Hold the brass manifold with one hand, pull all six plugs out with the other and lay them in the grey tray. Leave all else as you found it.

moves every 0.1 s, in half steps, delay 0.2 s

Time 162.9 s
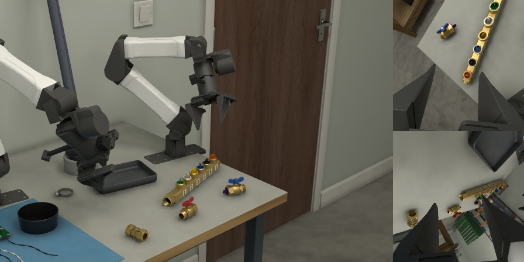C521 R442685632555575536505454588075 L511673694522581446414543529075

hold
R512502499498492494500
R530504500493478488500
R546506502487464481500
R565510505484450475500
R573508514482440471500 L502502502502500498500
R576506520482434471495 L502502504504502496500
R574506524482432471500 L509506507509510489500
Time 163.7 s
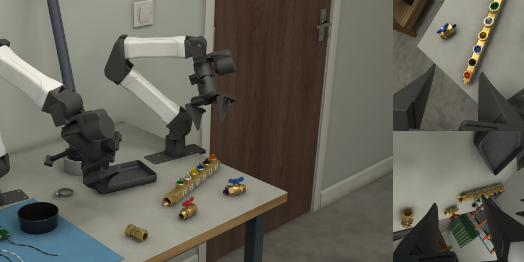C521 R446688632552575540491458590075 L511673694522581446414543529075

R574508524484432473496 L515508511519520481500
R574510524484432475500 L519512515528530474500
R570512523484432477496 L525514514534540469500
R568516521484432477500 L527512514536544467500
R566520523484434477496 L527512516535546465500
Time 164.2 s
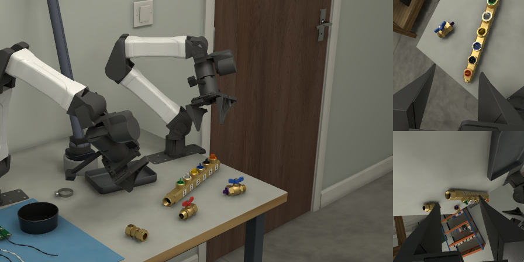C521 R459689635547573549456471585062 L511675694521584450420544540075

R564524523484434479500 L527512516535544465500
R560528521484436479497 L523514516534544467491
R560530521486436479500 L523514514534544467500
R558532522486438479500 L523512514534542467491
R556534524489444483500 L521512510530542472500
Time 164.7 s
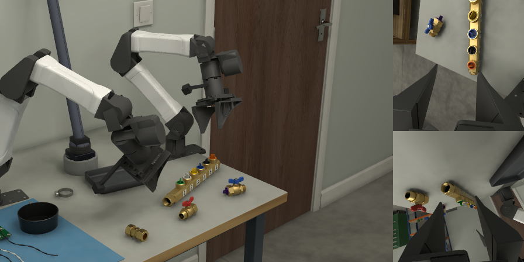C521 R472692637539574555428487568055 L512678695520589459439544566066

R556534526491454485500 L514508503526540474500
R544530527495466488500 L512504501518532479500
R526522522 L512500499513522483500
R511514517
hold
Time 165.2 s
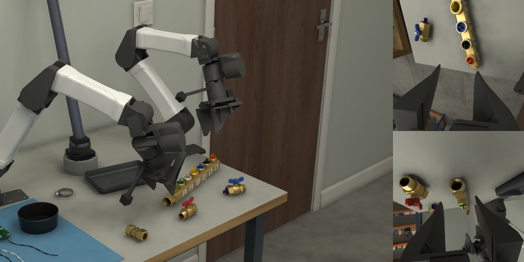C521 R481697639533574558413499550055 L512681696520592467459539583059

hold
R511518513502496500500 L518496501507510487500
R517542515498504502500 L524502504516522479500
R522560520496506502500 L523512508524532474500
R522572526 L519524513532540473491
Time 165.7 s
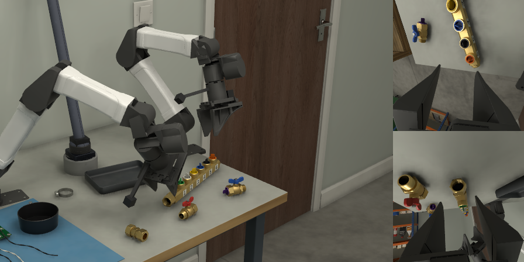C521 R482698639533574558413500549055 L512682696521593469462537585059

R514580527494506506500 L517528515534542473500
R506578522497504508500 L515530515534544475481
R501566516497504508500 L515528513532542475500
R497552510497502508460 L513528511532542475490
R494542506499502508460 L511528511532542475500
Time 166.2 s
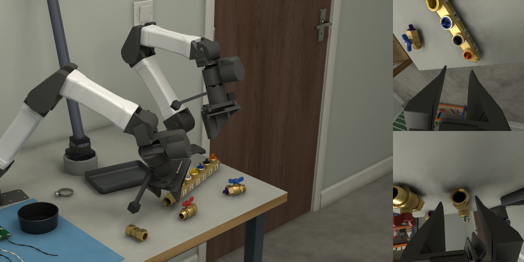C521 R484705643533575557413500550055 L513685697526594478487526596040

R494534504499502508460 L511526511532542475491
L511526511532542475500
L511524511532542475497
L507526510528540478500
L503526508527538482500
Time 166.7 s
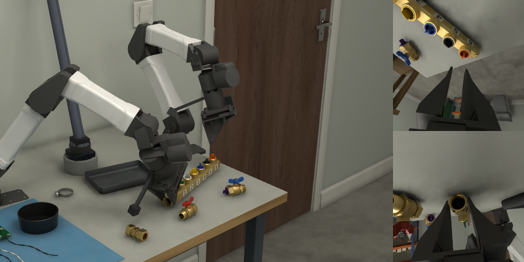C521 R484707644532575557413499550032 L513688697532594485513511598018

L500524506521532486500
hold
hold
hold
R494532502 L506510504
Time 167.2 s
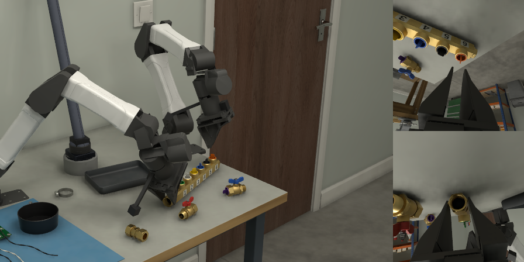C521 R484707644532575557413499550032 L512691697536593488530500595018

R490534503 L510518495500504498500
R488536501497502510500 L515528489496506498500
R484538499497502512500 L517538489496504500500
R480542498497502514500 L515544491
R474544496495502516500 L510544493496502502500
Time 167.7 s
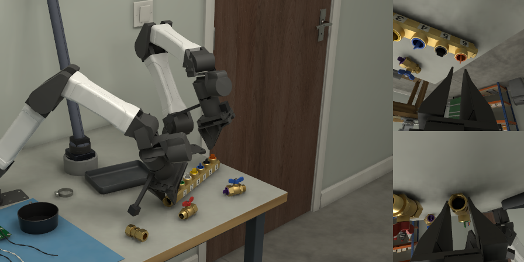C521 R484707644532575557413499550032 L513693697536592488531500595018

R472546496495502518500 L504542498498502502500
R469548494 L498534500500502504500
L496526504
hold
hold
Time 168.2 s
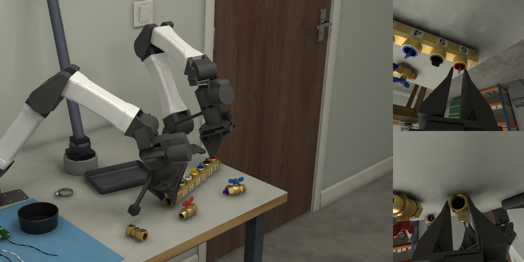C521 R484707644532575557413499550032 L514698698535593488531500595018

hold
L498510502500502502482
hold
hold
L496510500
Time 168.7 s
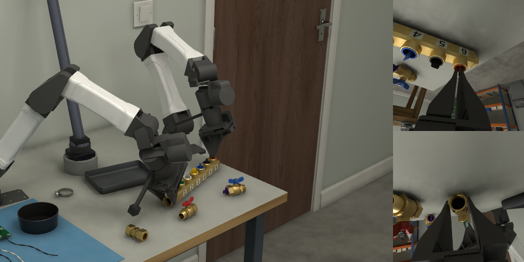C521 R484707644532575557413499550032 L514699698535593488531500595000

L496508500500498502500
L502498500498484498500
L508486497498468496500
L512482497496452494500
L514476497495440492500
L514474497497432492500
L512472499497428492500
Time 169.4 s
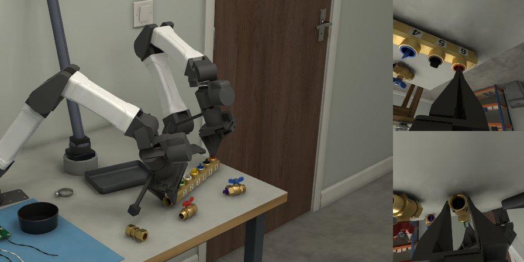C521 R484707644532575557413499550032 L514699698536593491522501598000

L510470501499426492500
L508468503500426494500
L505464508502426494500
L503458510504426496500
L504450504502434496500
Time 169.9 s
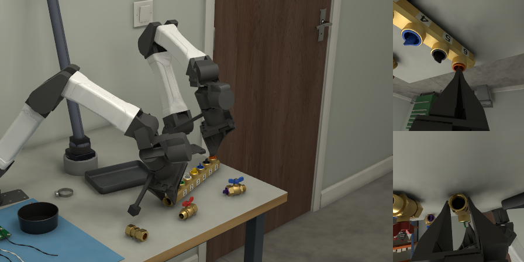C521 R484707644532575557413499550032 L514698698536593506483500599000

L506450498502442496500
L504464500
L502476502504472498500
hold
hold
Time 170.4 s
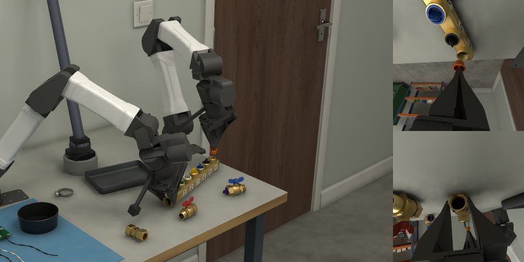C521 R484707644532575557413499550032 L514691697533593515457500590001

L494494498502510498500
L483498491500528500500
L465500493502546502500
L446500498504556504500
L429504495502558504500
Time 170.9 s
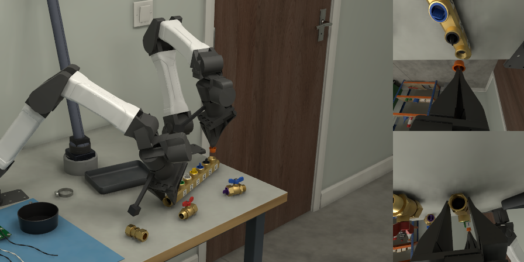C521 R484707644532575557413499550032 L513691697533593517457499590000

L419510494504556504500
L417512494508552501500
L421512492510552497500
L424504482506548496500
L425496470500548494500
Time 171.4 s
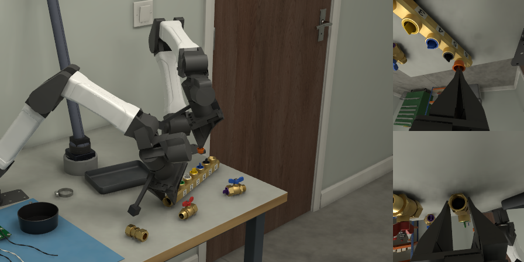C521 R484707644532575557413499550032 L499691693536593503495499600000

L423494458494548494500
L418494448490550497500
L420490446488550497500
L424488446486552499500
L418490448488552501500
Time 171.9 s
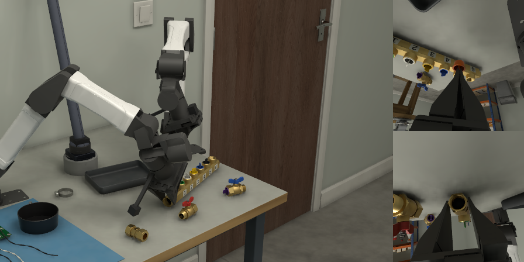C521 R484707644532575557413499550032 L486691689536593492526498597000

L412490453490556505500
L406490453492560505500
L406494453492562505500
L413508461492562505500
L423522468494564504500
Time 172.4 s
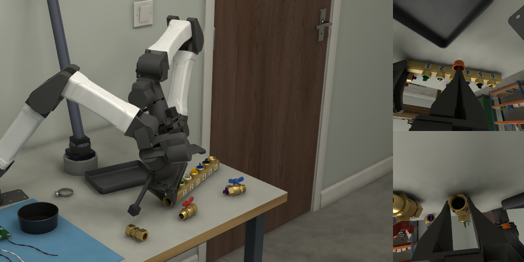C521 R484707644532575557413499550032 L471691683530593479555501583000

L440532473494566504500
L454540479494566504500
L473554488496568502500
L486560495500568500500
L492556499500558500500
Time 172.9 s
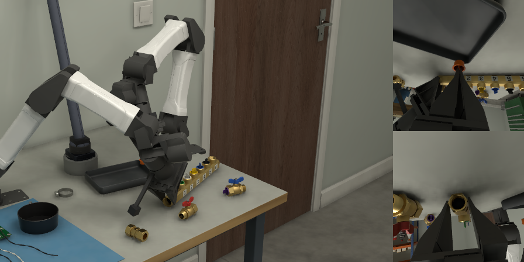C521 R484707644532575557413499550032 L461694678521592468579504561000

L496548500500544502500
L498542506502530502500
L503536510504516500518
L503526510506508500500
L502518506504504500500
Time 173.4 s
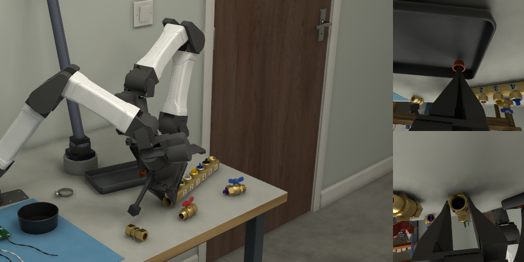C521 R484707644532575557413499550032 L461704680514593466593500538011

L500514504
hold
hold
L503486512506518500500
L505462516508534499500
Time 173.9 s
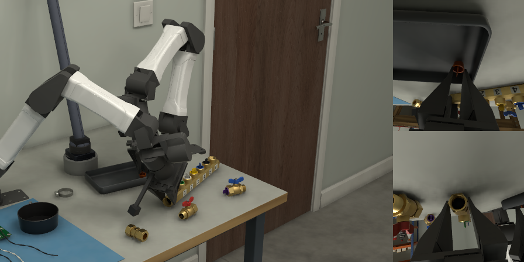C521 R484707644532575557413499550032 L461705680513593466593500537018

L511444509506550500500
L520430494502562502500
L534428469496566504500
L551438456492570505500
L572460468496574502500
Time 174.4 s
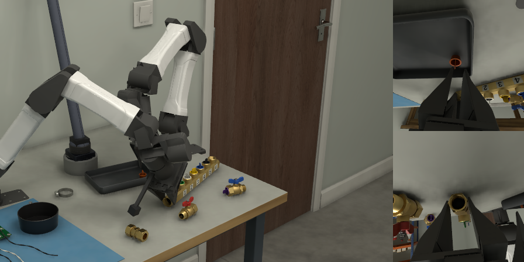C521 R484707644532575557413499550032 L464698680507593465598500519018

L585476489500578502500
L593484513502584502500
L597488531502586504500
L600488548500588502500
L603490558500590500500
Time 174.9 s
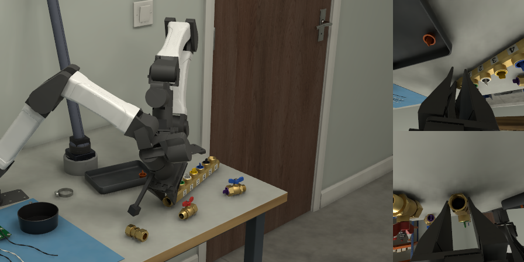C521 R484707644532575557413499550032 L480693676495593464599500489018

L607492566498592500500
L608494568498590502500
L601494558498578502500
L585492542
L556490520
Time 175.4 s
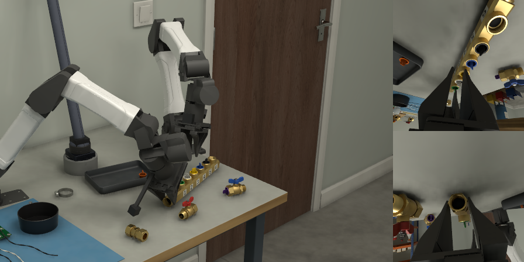C521 R484707644532575557413499550032 L503693687485594469590500457018

L527490506494536502500
hold
hold
L499506490498506498500
L503520486498498494500
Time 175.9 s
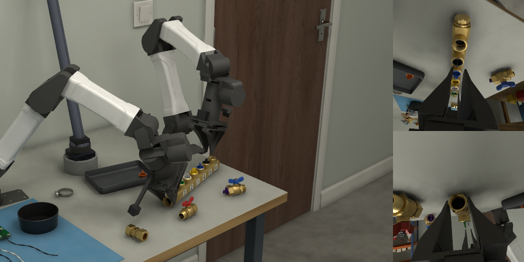C521 R484707644532575557413499550032 L510693691479594472581500441018

L499530484
L495538484500498494500
L493538492502502496500
L498532494502506496500
L500526498502506496500
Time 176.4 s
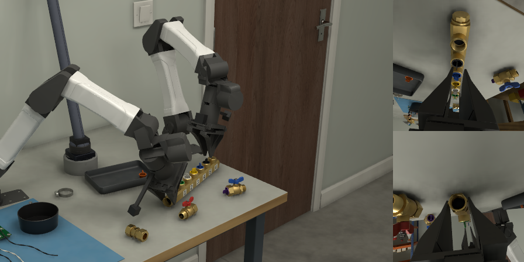C521 R484707644532575557413499550032 L509696689480594471580499440018

L500522502
L498518504504504498500
hold
hold
L502510504502502498482
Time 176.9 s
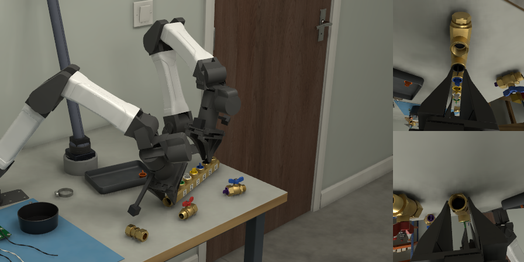C521 R484707644532575557413499550032 L508699689480594472579498439018

hold
hold
hold
L502508502502500498500
L504502498500486498500
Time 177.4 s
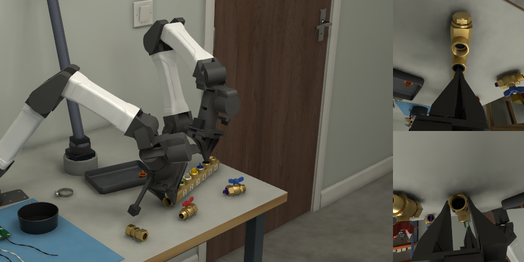C521 R484707644532575557413499550032 L508699689480594472579498439000

L505494492498470498500
L507490489496454498500
L509488487494442496500
L509486487492434497500
L511484487492430495500
L509484489492428497500
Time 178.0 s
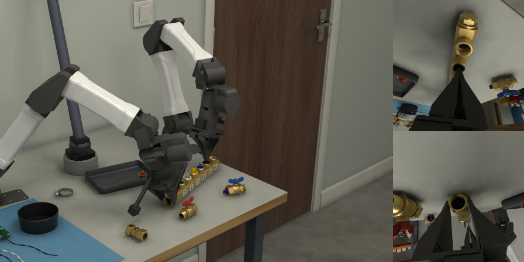C521 R484707644532575557413499550032 L508698689485594469589499454000

L509480489492426497500
L506470494494426498500
L504456498496426498500
L502446500498432498500
L500442500498440498500
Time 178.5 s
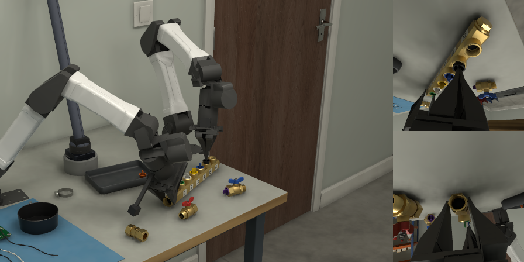C521 R484707644532575557413499550032 L509696689497593465599499489000

L500450502500454498500
hold
hold
hold
L481492489502508500500
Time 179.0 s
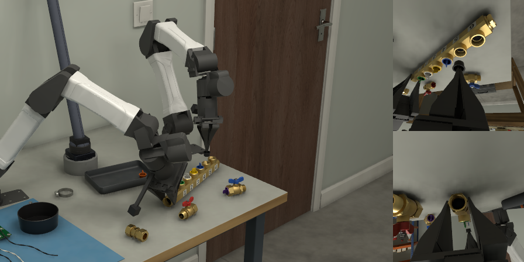C521 R484707644532575557413499550032 L509690688506593464599499514000

L464492471498526500500
L442490444496532498500
L424488424492530497500
L407486411490530497500
L394486402486532495500
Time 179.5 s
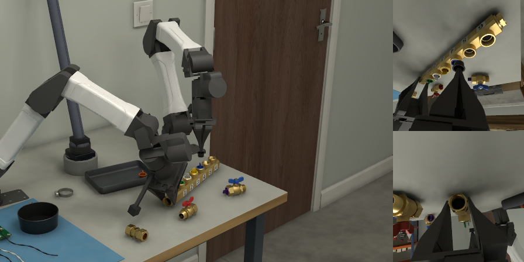C521 R484707644532575557413499550032 L501690685500594465600500499000

L386486400486534497500
L378490405486536499500
L373492417488536501500
L369500438488532501500
L367518468490528501500
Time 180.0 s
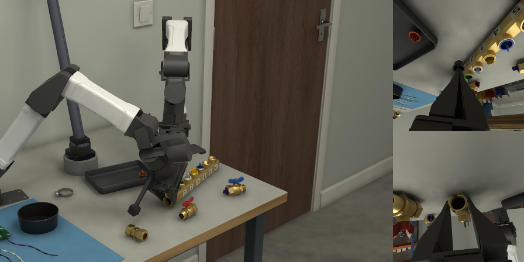C521 R484707644532575557413499550032 L479690671490593464596500471000

L369538498492522503500
L383556513494514502500
L406574523496506502500
L440584527502502500500
L469578520502498498500
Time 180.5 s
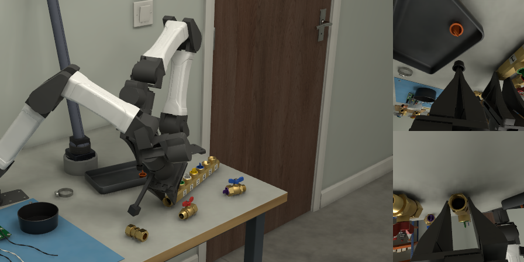C521 R484707644532575557413499550032 L456696671481592465588500452000

L491558513502496496500
L501540508502496496518
L504526504
L504520504502498496500
hold
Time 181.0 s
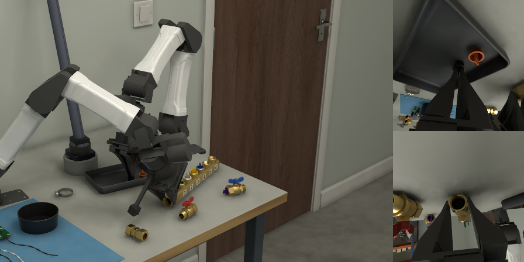C521 R484707644532575557413499550032 L453705675482593467587500451018

hold
hold
L512488521509484491500
L525458534517472489500
L547434539521458488500
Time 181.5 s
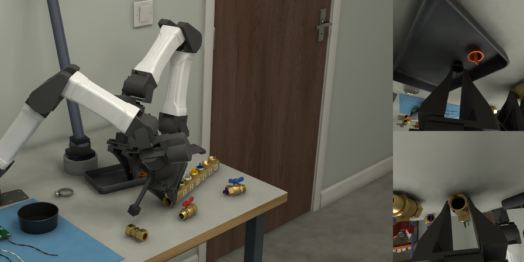C521 R484707644532575557413499550032 L453705675482593467587500451018

L573418533519452490500
L598434529517454493500
L623464535520460494500
L634486542524462494500
L631492540524466498500
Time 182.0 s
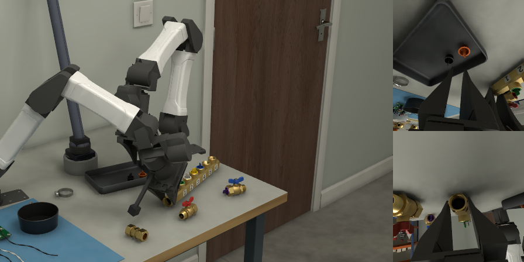C521 R484707644532575557413499550032 L464695678492596472596501474018

L627488530520466500500
L620480521514464503500
L614480515512460505500
L607478508510458505500
L590484501508454503500
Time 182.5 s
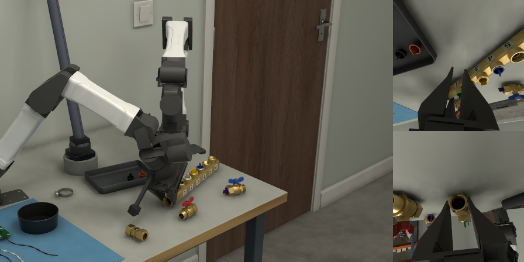C521 R484707644532575557413499550032 L488694682501598481600500504018

L574492502510454501500
L552494502508462501500
L536492499506470500500
L524490496504478500500
hold
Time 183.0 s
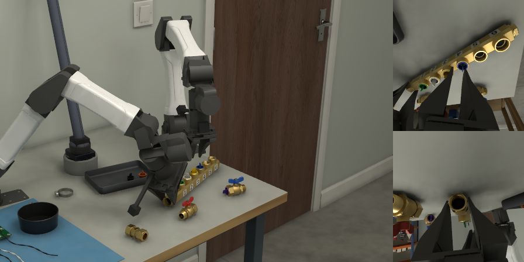C521 R484707644532575557413499550032 L502693682504599486596500529018

hold
hold
L505510490498500500500
L505524482494504500500
L506534477494506500500
L506540477
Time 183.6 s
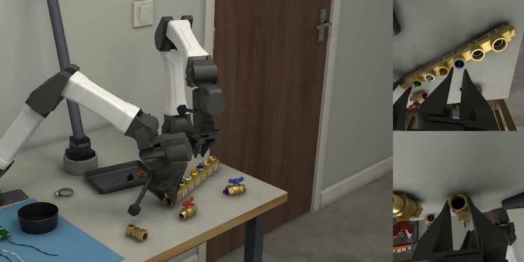C521 R484707644532575557413499550032 L503693682504599487594501533018

L503542488498504502500
L502538496500504504500
L498530500
L498524504502502504500
L496520506502502504500
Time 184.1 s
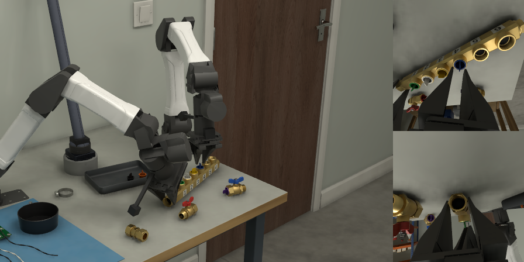C521 R484707644532575557413499550032 L504698680504599485595501531018

hold
L498514504
L498512504502502504482
hold
L498510502
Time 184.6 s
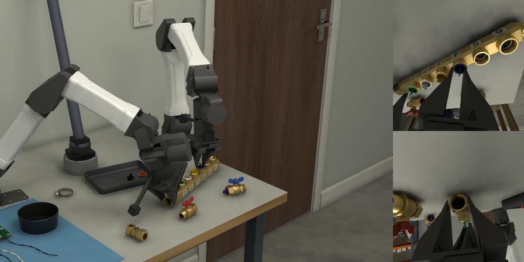C521 R484707644532575557413499550032 L504699680504599486595501531007

L496510500500502504500
L496508500500504504500
L498492496498518502500
L498476494496534502500
L499470492496550500500
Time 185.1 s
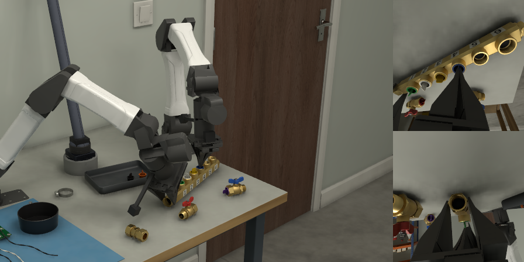C521 R484707644532575557413499550032 L504699680504599486595501531000

L500466494496562500500
L500464496496568500500
L498462498496572500500
L496458502498574500500
L496450506500572500500
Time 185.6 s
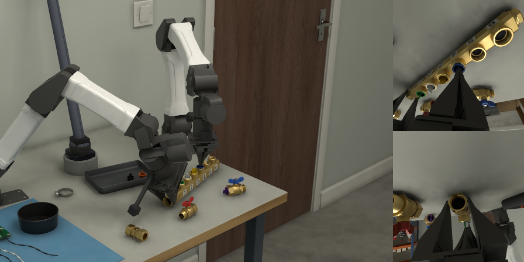C521 R484707644532575557413499550032 L504698680499599485600502505000

L496448500498564500500
L496452496496554500500
L493462492496540500500
L493472492
hold
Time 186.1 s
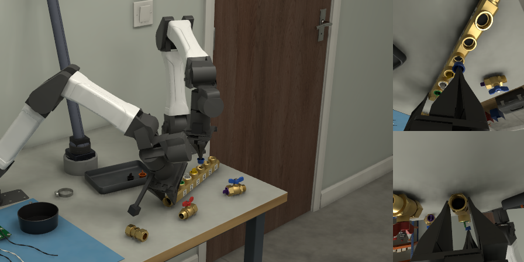C521 R484707644532575557413499550032 L504692680495599486597501474000

hold
L470492506502496500500
L441500513506484500500
L402504506502480498500
L371508498498478498500
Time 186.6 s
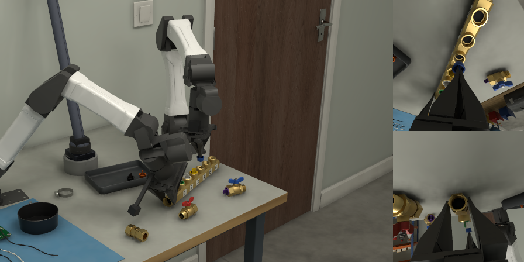C521 R484707644532575557413499550032 L502691680495599487595501469000

L353508491494480500500
L346504484490482501500
L347512496488484501500
L349526518490490503500
L358552537492496503500
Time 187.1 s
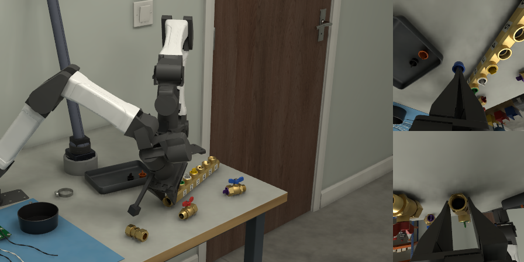C521 R484707644532575557413499550032 L476692679494599486595502468000

L375576550496504502500
L415584547498506500500
L452578532500506498500
L483560519502502496500
L503542512502500494518
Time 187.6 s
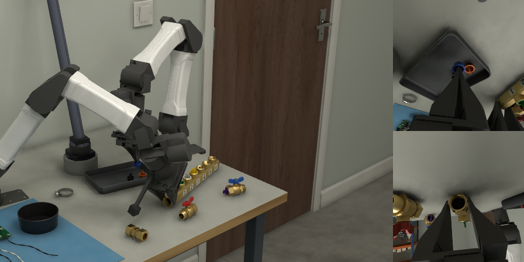C521 R484707644532575557413499550032 L455702688491599487591503460000

L509526507
hold
L506512504500498496500
hold
hold
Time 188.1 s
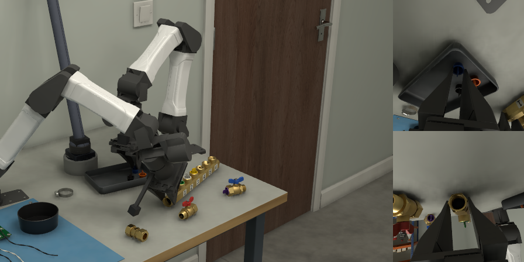C521 R484707644532575557413499550032 L455705689492599488591502459018

L511484507500514498500
L515458509500530500500
L528440498496546502500
L540428479490558507500
L556428452485564513500
L579442436483566515500
L601458430483572515500
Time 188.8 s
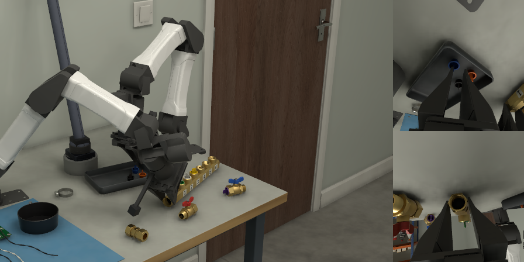C521 R484707644532575557413499550032 L459698687488598486583502444018

L617470431481576515500
L630474438479578518500
L638478447477576518500
L641482455479562518500
L632490466485548515500
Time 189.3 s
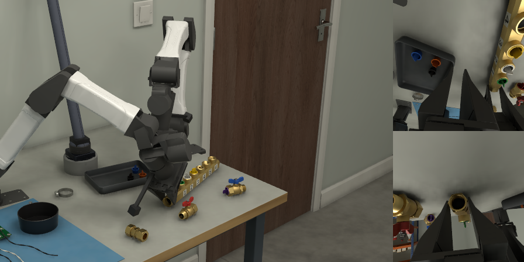C521 R484707644532575557413499550032 L482694676478596481566500425018

L590494475489536513500
L547494484
L511494489493524509500
hold
hold
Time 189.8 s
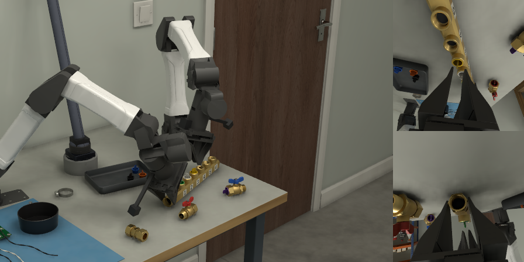C521 R484707644532575557413499550032 L501693672471594480554499416018

L491512487496504504500
L489530483496498504500
L485540485
L481546491498496504500
L478540502502498506500
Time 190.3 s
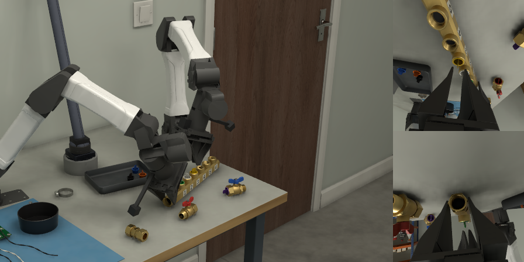C521 R484707644532575557413499550032 L500696671469593479552498414018

L482526503502498506500
hold
L490512501
hold
L488512503502498506482
hold
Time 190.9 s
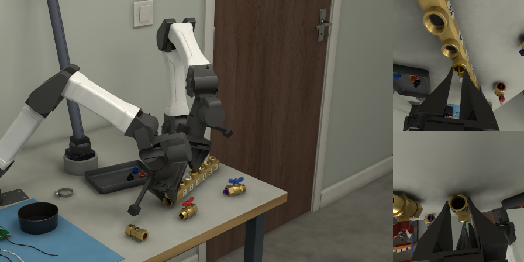C521 R484707644532575557413499550032 L499699672469593480552499415018

hold
L488510503
L490508503502496506500
L494496498500484502500
L500482494498468500500
L500466496500452500500
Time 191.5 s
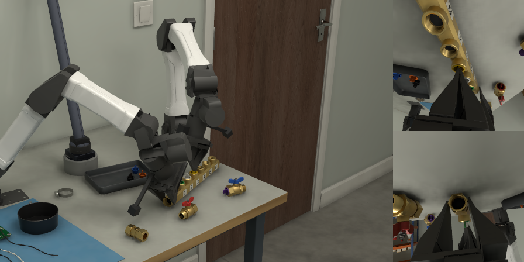C521 R484707644532575557413499550032 L499699672469593480552499415000

L502448500502442500500
L500436500500442498500
L500428498498446496500
L500432498496458496500
hold
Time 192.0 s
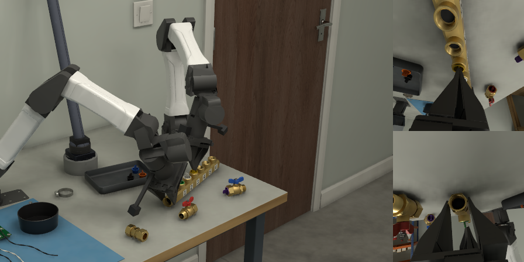C521 R484707644532575557413499550032 L499696672473593476569501428000

hold
hold
L490496501504476500500
L478500496502462498500
L451502494500448500500
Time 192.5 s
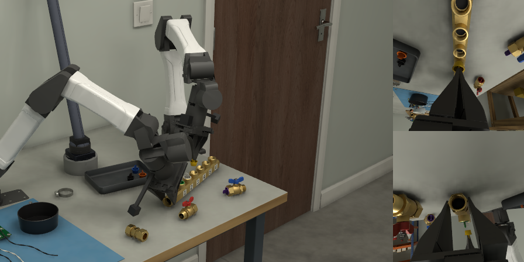C521 R484707644532575557413499550032 L499690671478593470579499438000

L425504490496438498500
L395502488494430500500
L368498484492426503500
L352494479490426505500
L342494476490426507500
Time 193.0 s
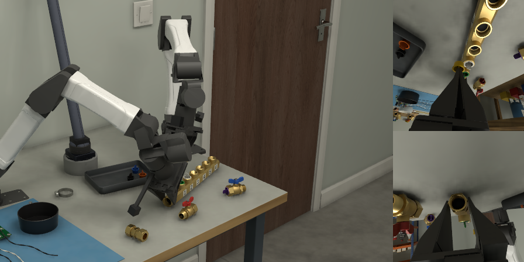C521 R484707644532575557413499550032 L487690671484593467589500455000

L338500478491428509500
L340510476493432509500
L352538473493434509500
L369562472490438507500
L408580481492444505500
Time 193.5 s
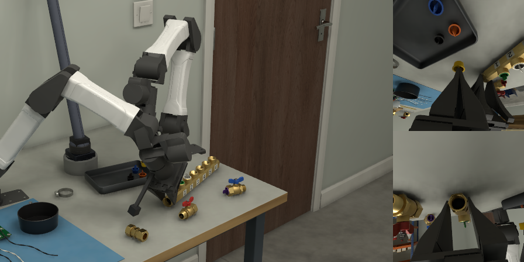C521 R484707644532575557413499550032 L458692671491593465598501479000

L447582490496454500500
L482570497498466498500
L504554506502480494518
L510534505
hold
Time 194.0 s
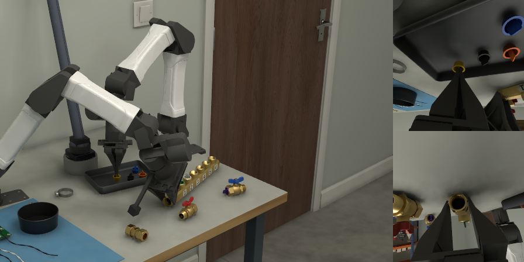C521 R484707644532575557413499550032 L444704670499593464600502501000

hold
hold
hold
hold
L519478509503482492500
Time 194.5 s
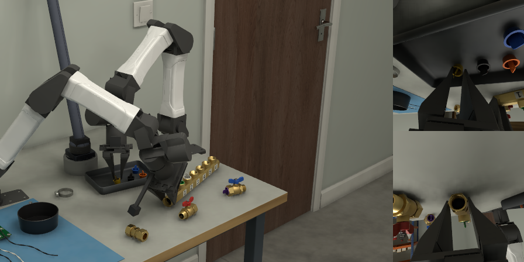C521 R484707644532575557413499550032 L444705670500593464600502504018

L535446513505468490500
L569434515505456488500
L597430505501452492500
L624442496498454496500
L644462489498456498500
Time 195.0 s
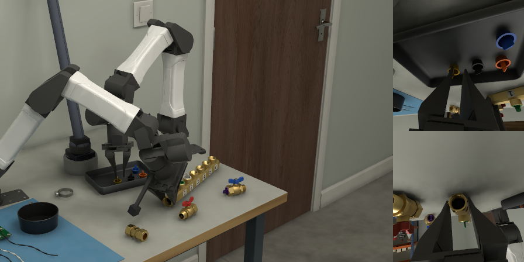C521 R484707644532575557413499550032 L447702672506594467599499513018

L649480481496458498500
L651492476494460498500
L644490473494458498500
L632482468490456501500
L612480471490454499500
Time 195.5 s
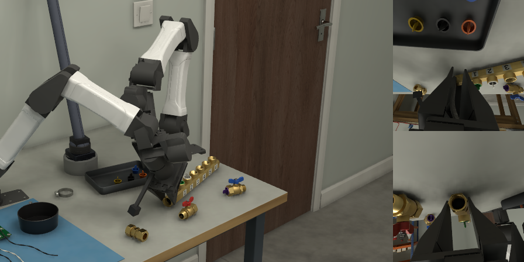C521 R484707644532575557413499550032 L475694667518593467588500547018

L591482481492454499500
L565484485494462496500
L547484486494468496500
L531488488496476496500
hold
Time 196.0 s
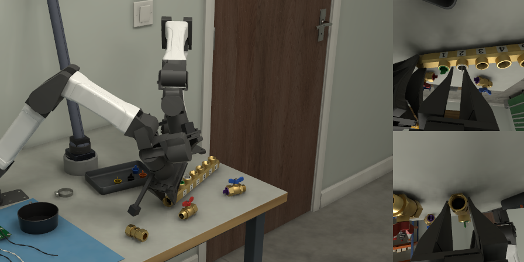C521 R484707644532575557413499550032 L491694665526592471575500566018

hold
hold
L507510485498500500500
L506528479496506500500
L508538479
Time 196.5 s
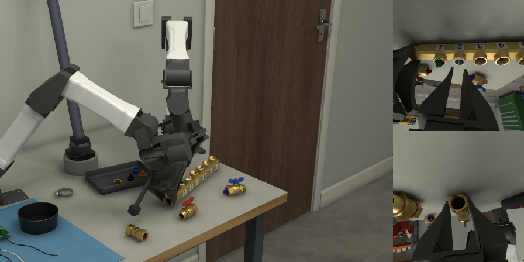C521 R484707644532575557413499550032 L493693665528592471571501571018

L509544485498506502500
L508542499502504502500
L504532506504504504500
L502522506
L500516504
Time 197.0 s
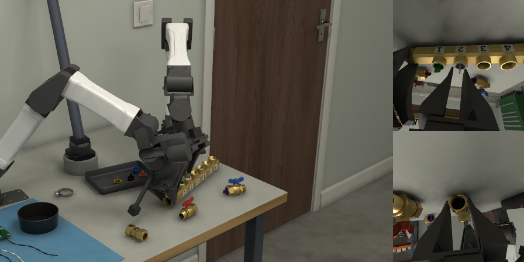C521 R484707644532575557413499550032 L494698663527592471571501570018

L500514504502502502500
L500512502502502502482
hold
hold
L498512502
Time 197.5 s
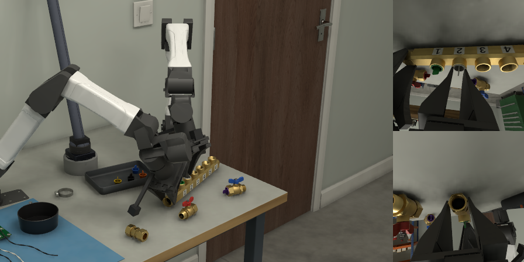C521 R484707644532575557413499550032 L495698663527592471572501570001

L498510502502504502500
L500498494498518500500
L499482486494534498500
L497466488494548498500
L494452494496558500500
L496438496496560502500
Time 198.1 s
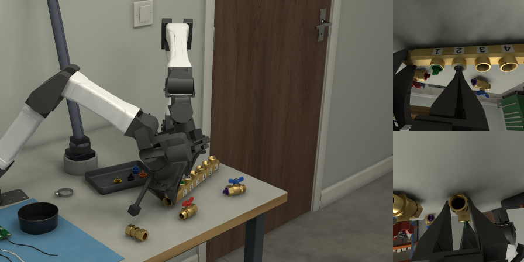C521 R484707644532575557413499550032 L495698663526592469577500564000

L496428500496556502500
L496430500494544502500
hold
hold
hold
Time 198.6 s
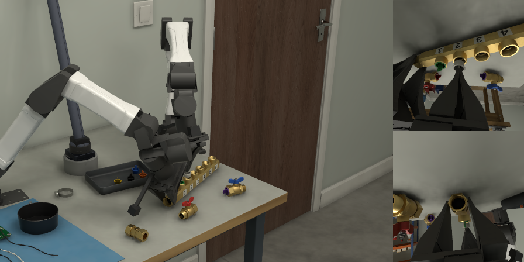C521 R484707644532575557413499550032 L495690662517591461590502543000

L472504528508522501500
L447514544508534501500
L417520563508538499500
L392526583508536499500
L376526586506534498500
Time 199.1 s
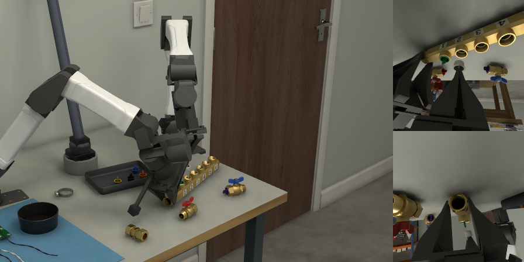C521 R484707644532575557413499550032 L492690664514591461594501535000

L370520580502532498500
L365518565496532500500
L361518551490534503500
L369526540490536505500
L380538531488540505500
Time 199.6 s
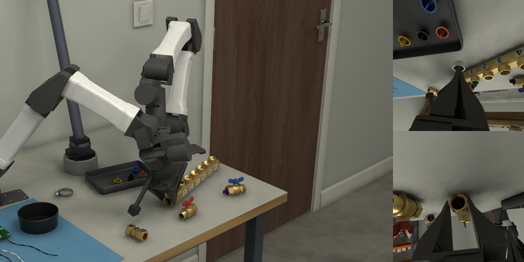C521 R484707644532575557413499550032 L466693676501591459600502505000

L408552523492542505500
L438564523496544502500
L470564522502536498500
L488554523506528496518
L493538517
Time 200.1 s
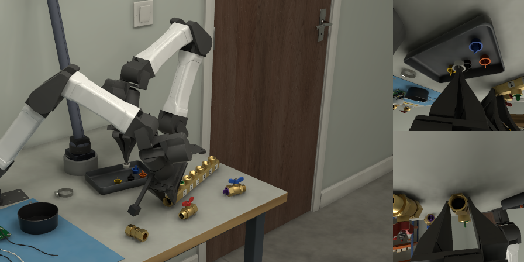C521 R484707644532575557413499550032 L448701684487590459597503476000

L493524511504514498500
hold
hold
hold
hold
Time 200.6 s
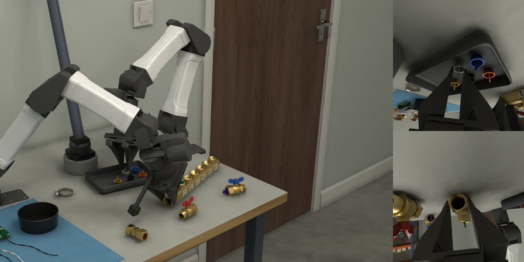C521 R484707644532575557413499550032 L447704685487591461596501470018

L511474507500510494500
L524442502497516492500
L539422481492524499500
L550414448485530507500
L572434418479530514500
L597468404479528510500
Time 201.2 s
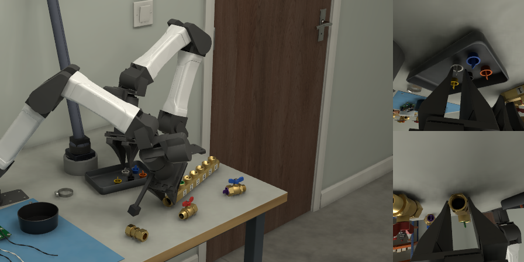C521 R484707644532575557413499550032 L451698683485590459594500466018

L608480397477526508500
L608476387472524506500
L612474385470520506500
L614476389474514504500
L607474400476506504500
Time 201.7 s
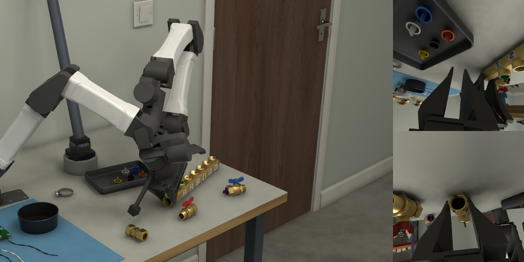C521 R484707644532575557413499550032 L471693668482585451594500466018

L594476419478498504500
L562480443
L531484463488502501500
hold
L500484478
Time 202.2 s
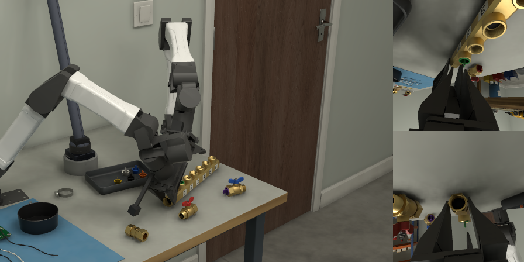C521 R484707644532575557413499550032 L490693656484582444596499471018

L498488478
L498506478494500500500
L498526476496496500500
L498538478498494500500
L497546488502494502500
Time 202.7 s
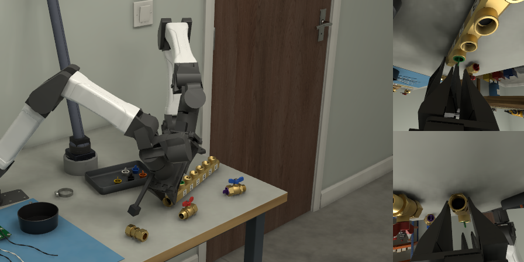C521 R484707644532575557413499550032 L490693655483581444595499470018

L496544500506496502500
L496534506
L498522504504498500500
L498516504
hold
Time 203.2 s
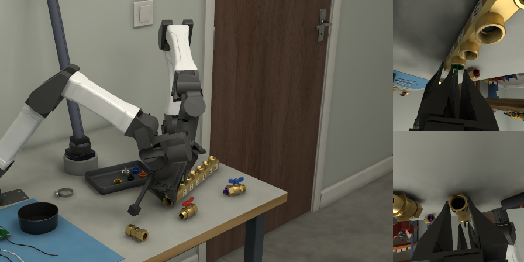C521 R484707644532575557413499550032 L490698654483581444596500471018

L498514504502498500482
hold
hold
hold
L502510502502500498500
L499486488494510498500
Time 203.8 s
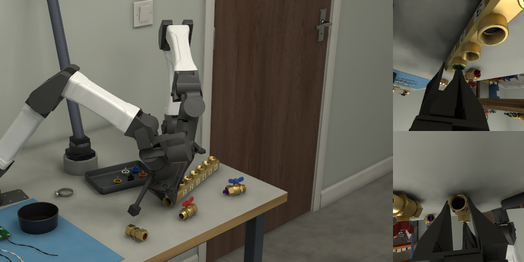C521 R484707644532575557413499550032 L490698654483581444596501471000

L496462478488524499500
L493454488492534501500
L492448501496542502500
L494440500498538504500
L500436498498530504500
L500448496498522502500
hold
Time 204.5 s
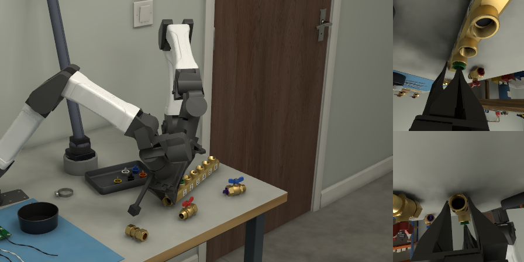C521 R484707644532575557413499550032 L490694654476581447591500458000

hold
hold
R476538496497502516500 L490506531508492501500
R482530497497502512500 L480512552512478501500
R486522497497500508500 L452510554506470502500
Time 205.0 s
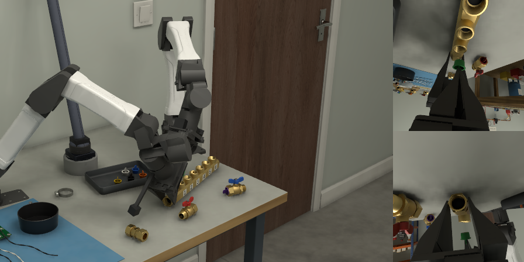C521 R484707644532575557413499550032 L490690654473581448588499453000

R492514497498500506500 L420508550500466500500
R496506498498500502500 L386506533496468500500
R500498498500500500500 L365504512492472501500
R502496500 L353494493488472505500
L348486482487474507500
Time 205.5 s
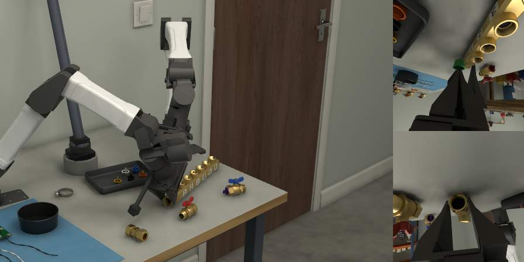C521 R484706644532575557413500550032 L474691662476582448591500458000

L348484478487478509500
L350494475489482511500
L364520476489488509500
L384546481491494509500
L423566490494496504500
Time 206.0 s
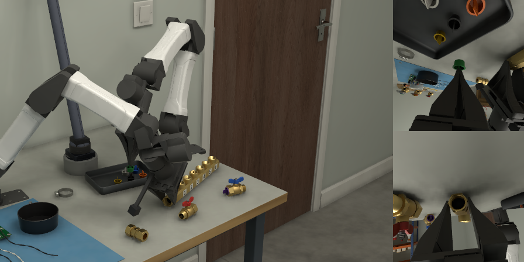C521 R484706644533575557413500550032 L449692663475581447591501459000

L460576499498496500500
L491572509502496496500
R502498500500500500524 L509558513504496494518
L509536509
hold
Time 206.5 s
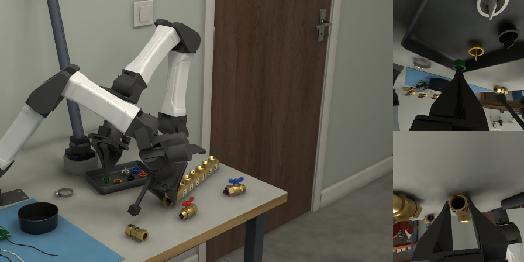C521 R484706644533575557413500550046 L438703664475582448591501458000

hold
L502514506502498498500
L504514506
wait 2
R489468493502498500500 L511492513508498493500
R479440486504496502500 L520472521511496489500
R466418481 L524450528513496487500
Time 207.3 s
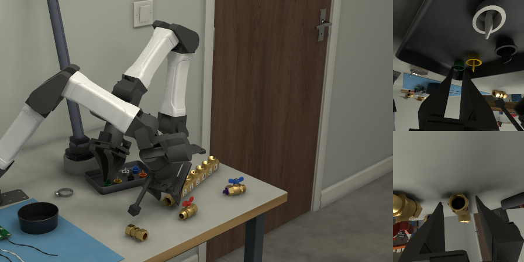C521 R484706644533575557413500550056 L437704664474581447591501458018

R460396475504496500503 L527430532511496489506
R446388476504496498500 L527412534
R433388485504498500511 L533404540502498496526
R429390495 L538410547502498496500
R430396503504496498508 L540416547500498498528
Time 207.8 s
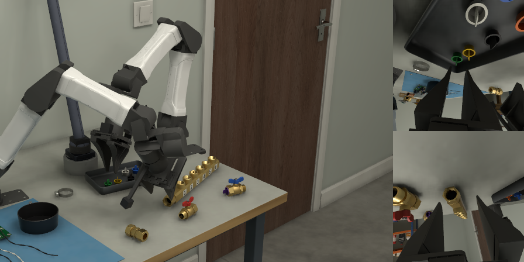C521 R477697639529576558413496550067 L440694668477584451591500459046

R440410507504498498500 L531426538496498500500
R452428504504498496500 L520434525494498502500
R466450503 L511452515494496502500
R476468502 L504466506
hold
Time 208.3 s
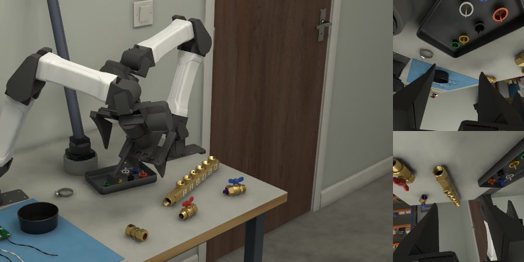C521 R471682639532575557413499549075 L444682673476582449591501458074

hold
L502484500
L500484498496498502500
hold
hold
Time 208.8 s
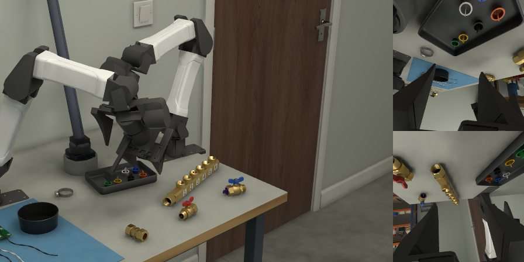C521 R470682639531576558413498549075 L445682674476583449591501459074

hold
hold
hold
hold
L500484498
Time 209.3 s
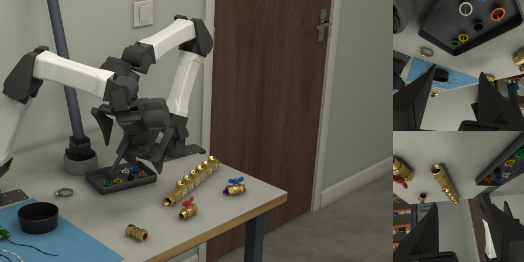C521 R470682639531576558413498549075 L445682674476583449591501459074

hold
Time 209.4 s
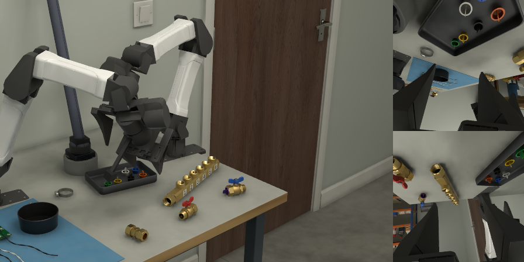C521 R470682639531576558413498549075 L445682674476583449591501459074

hold
L500484498
done
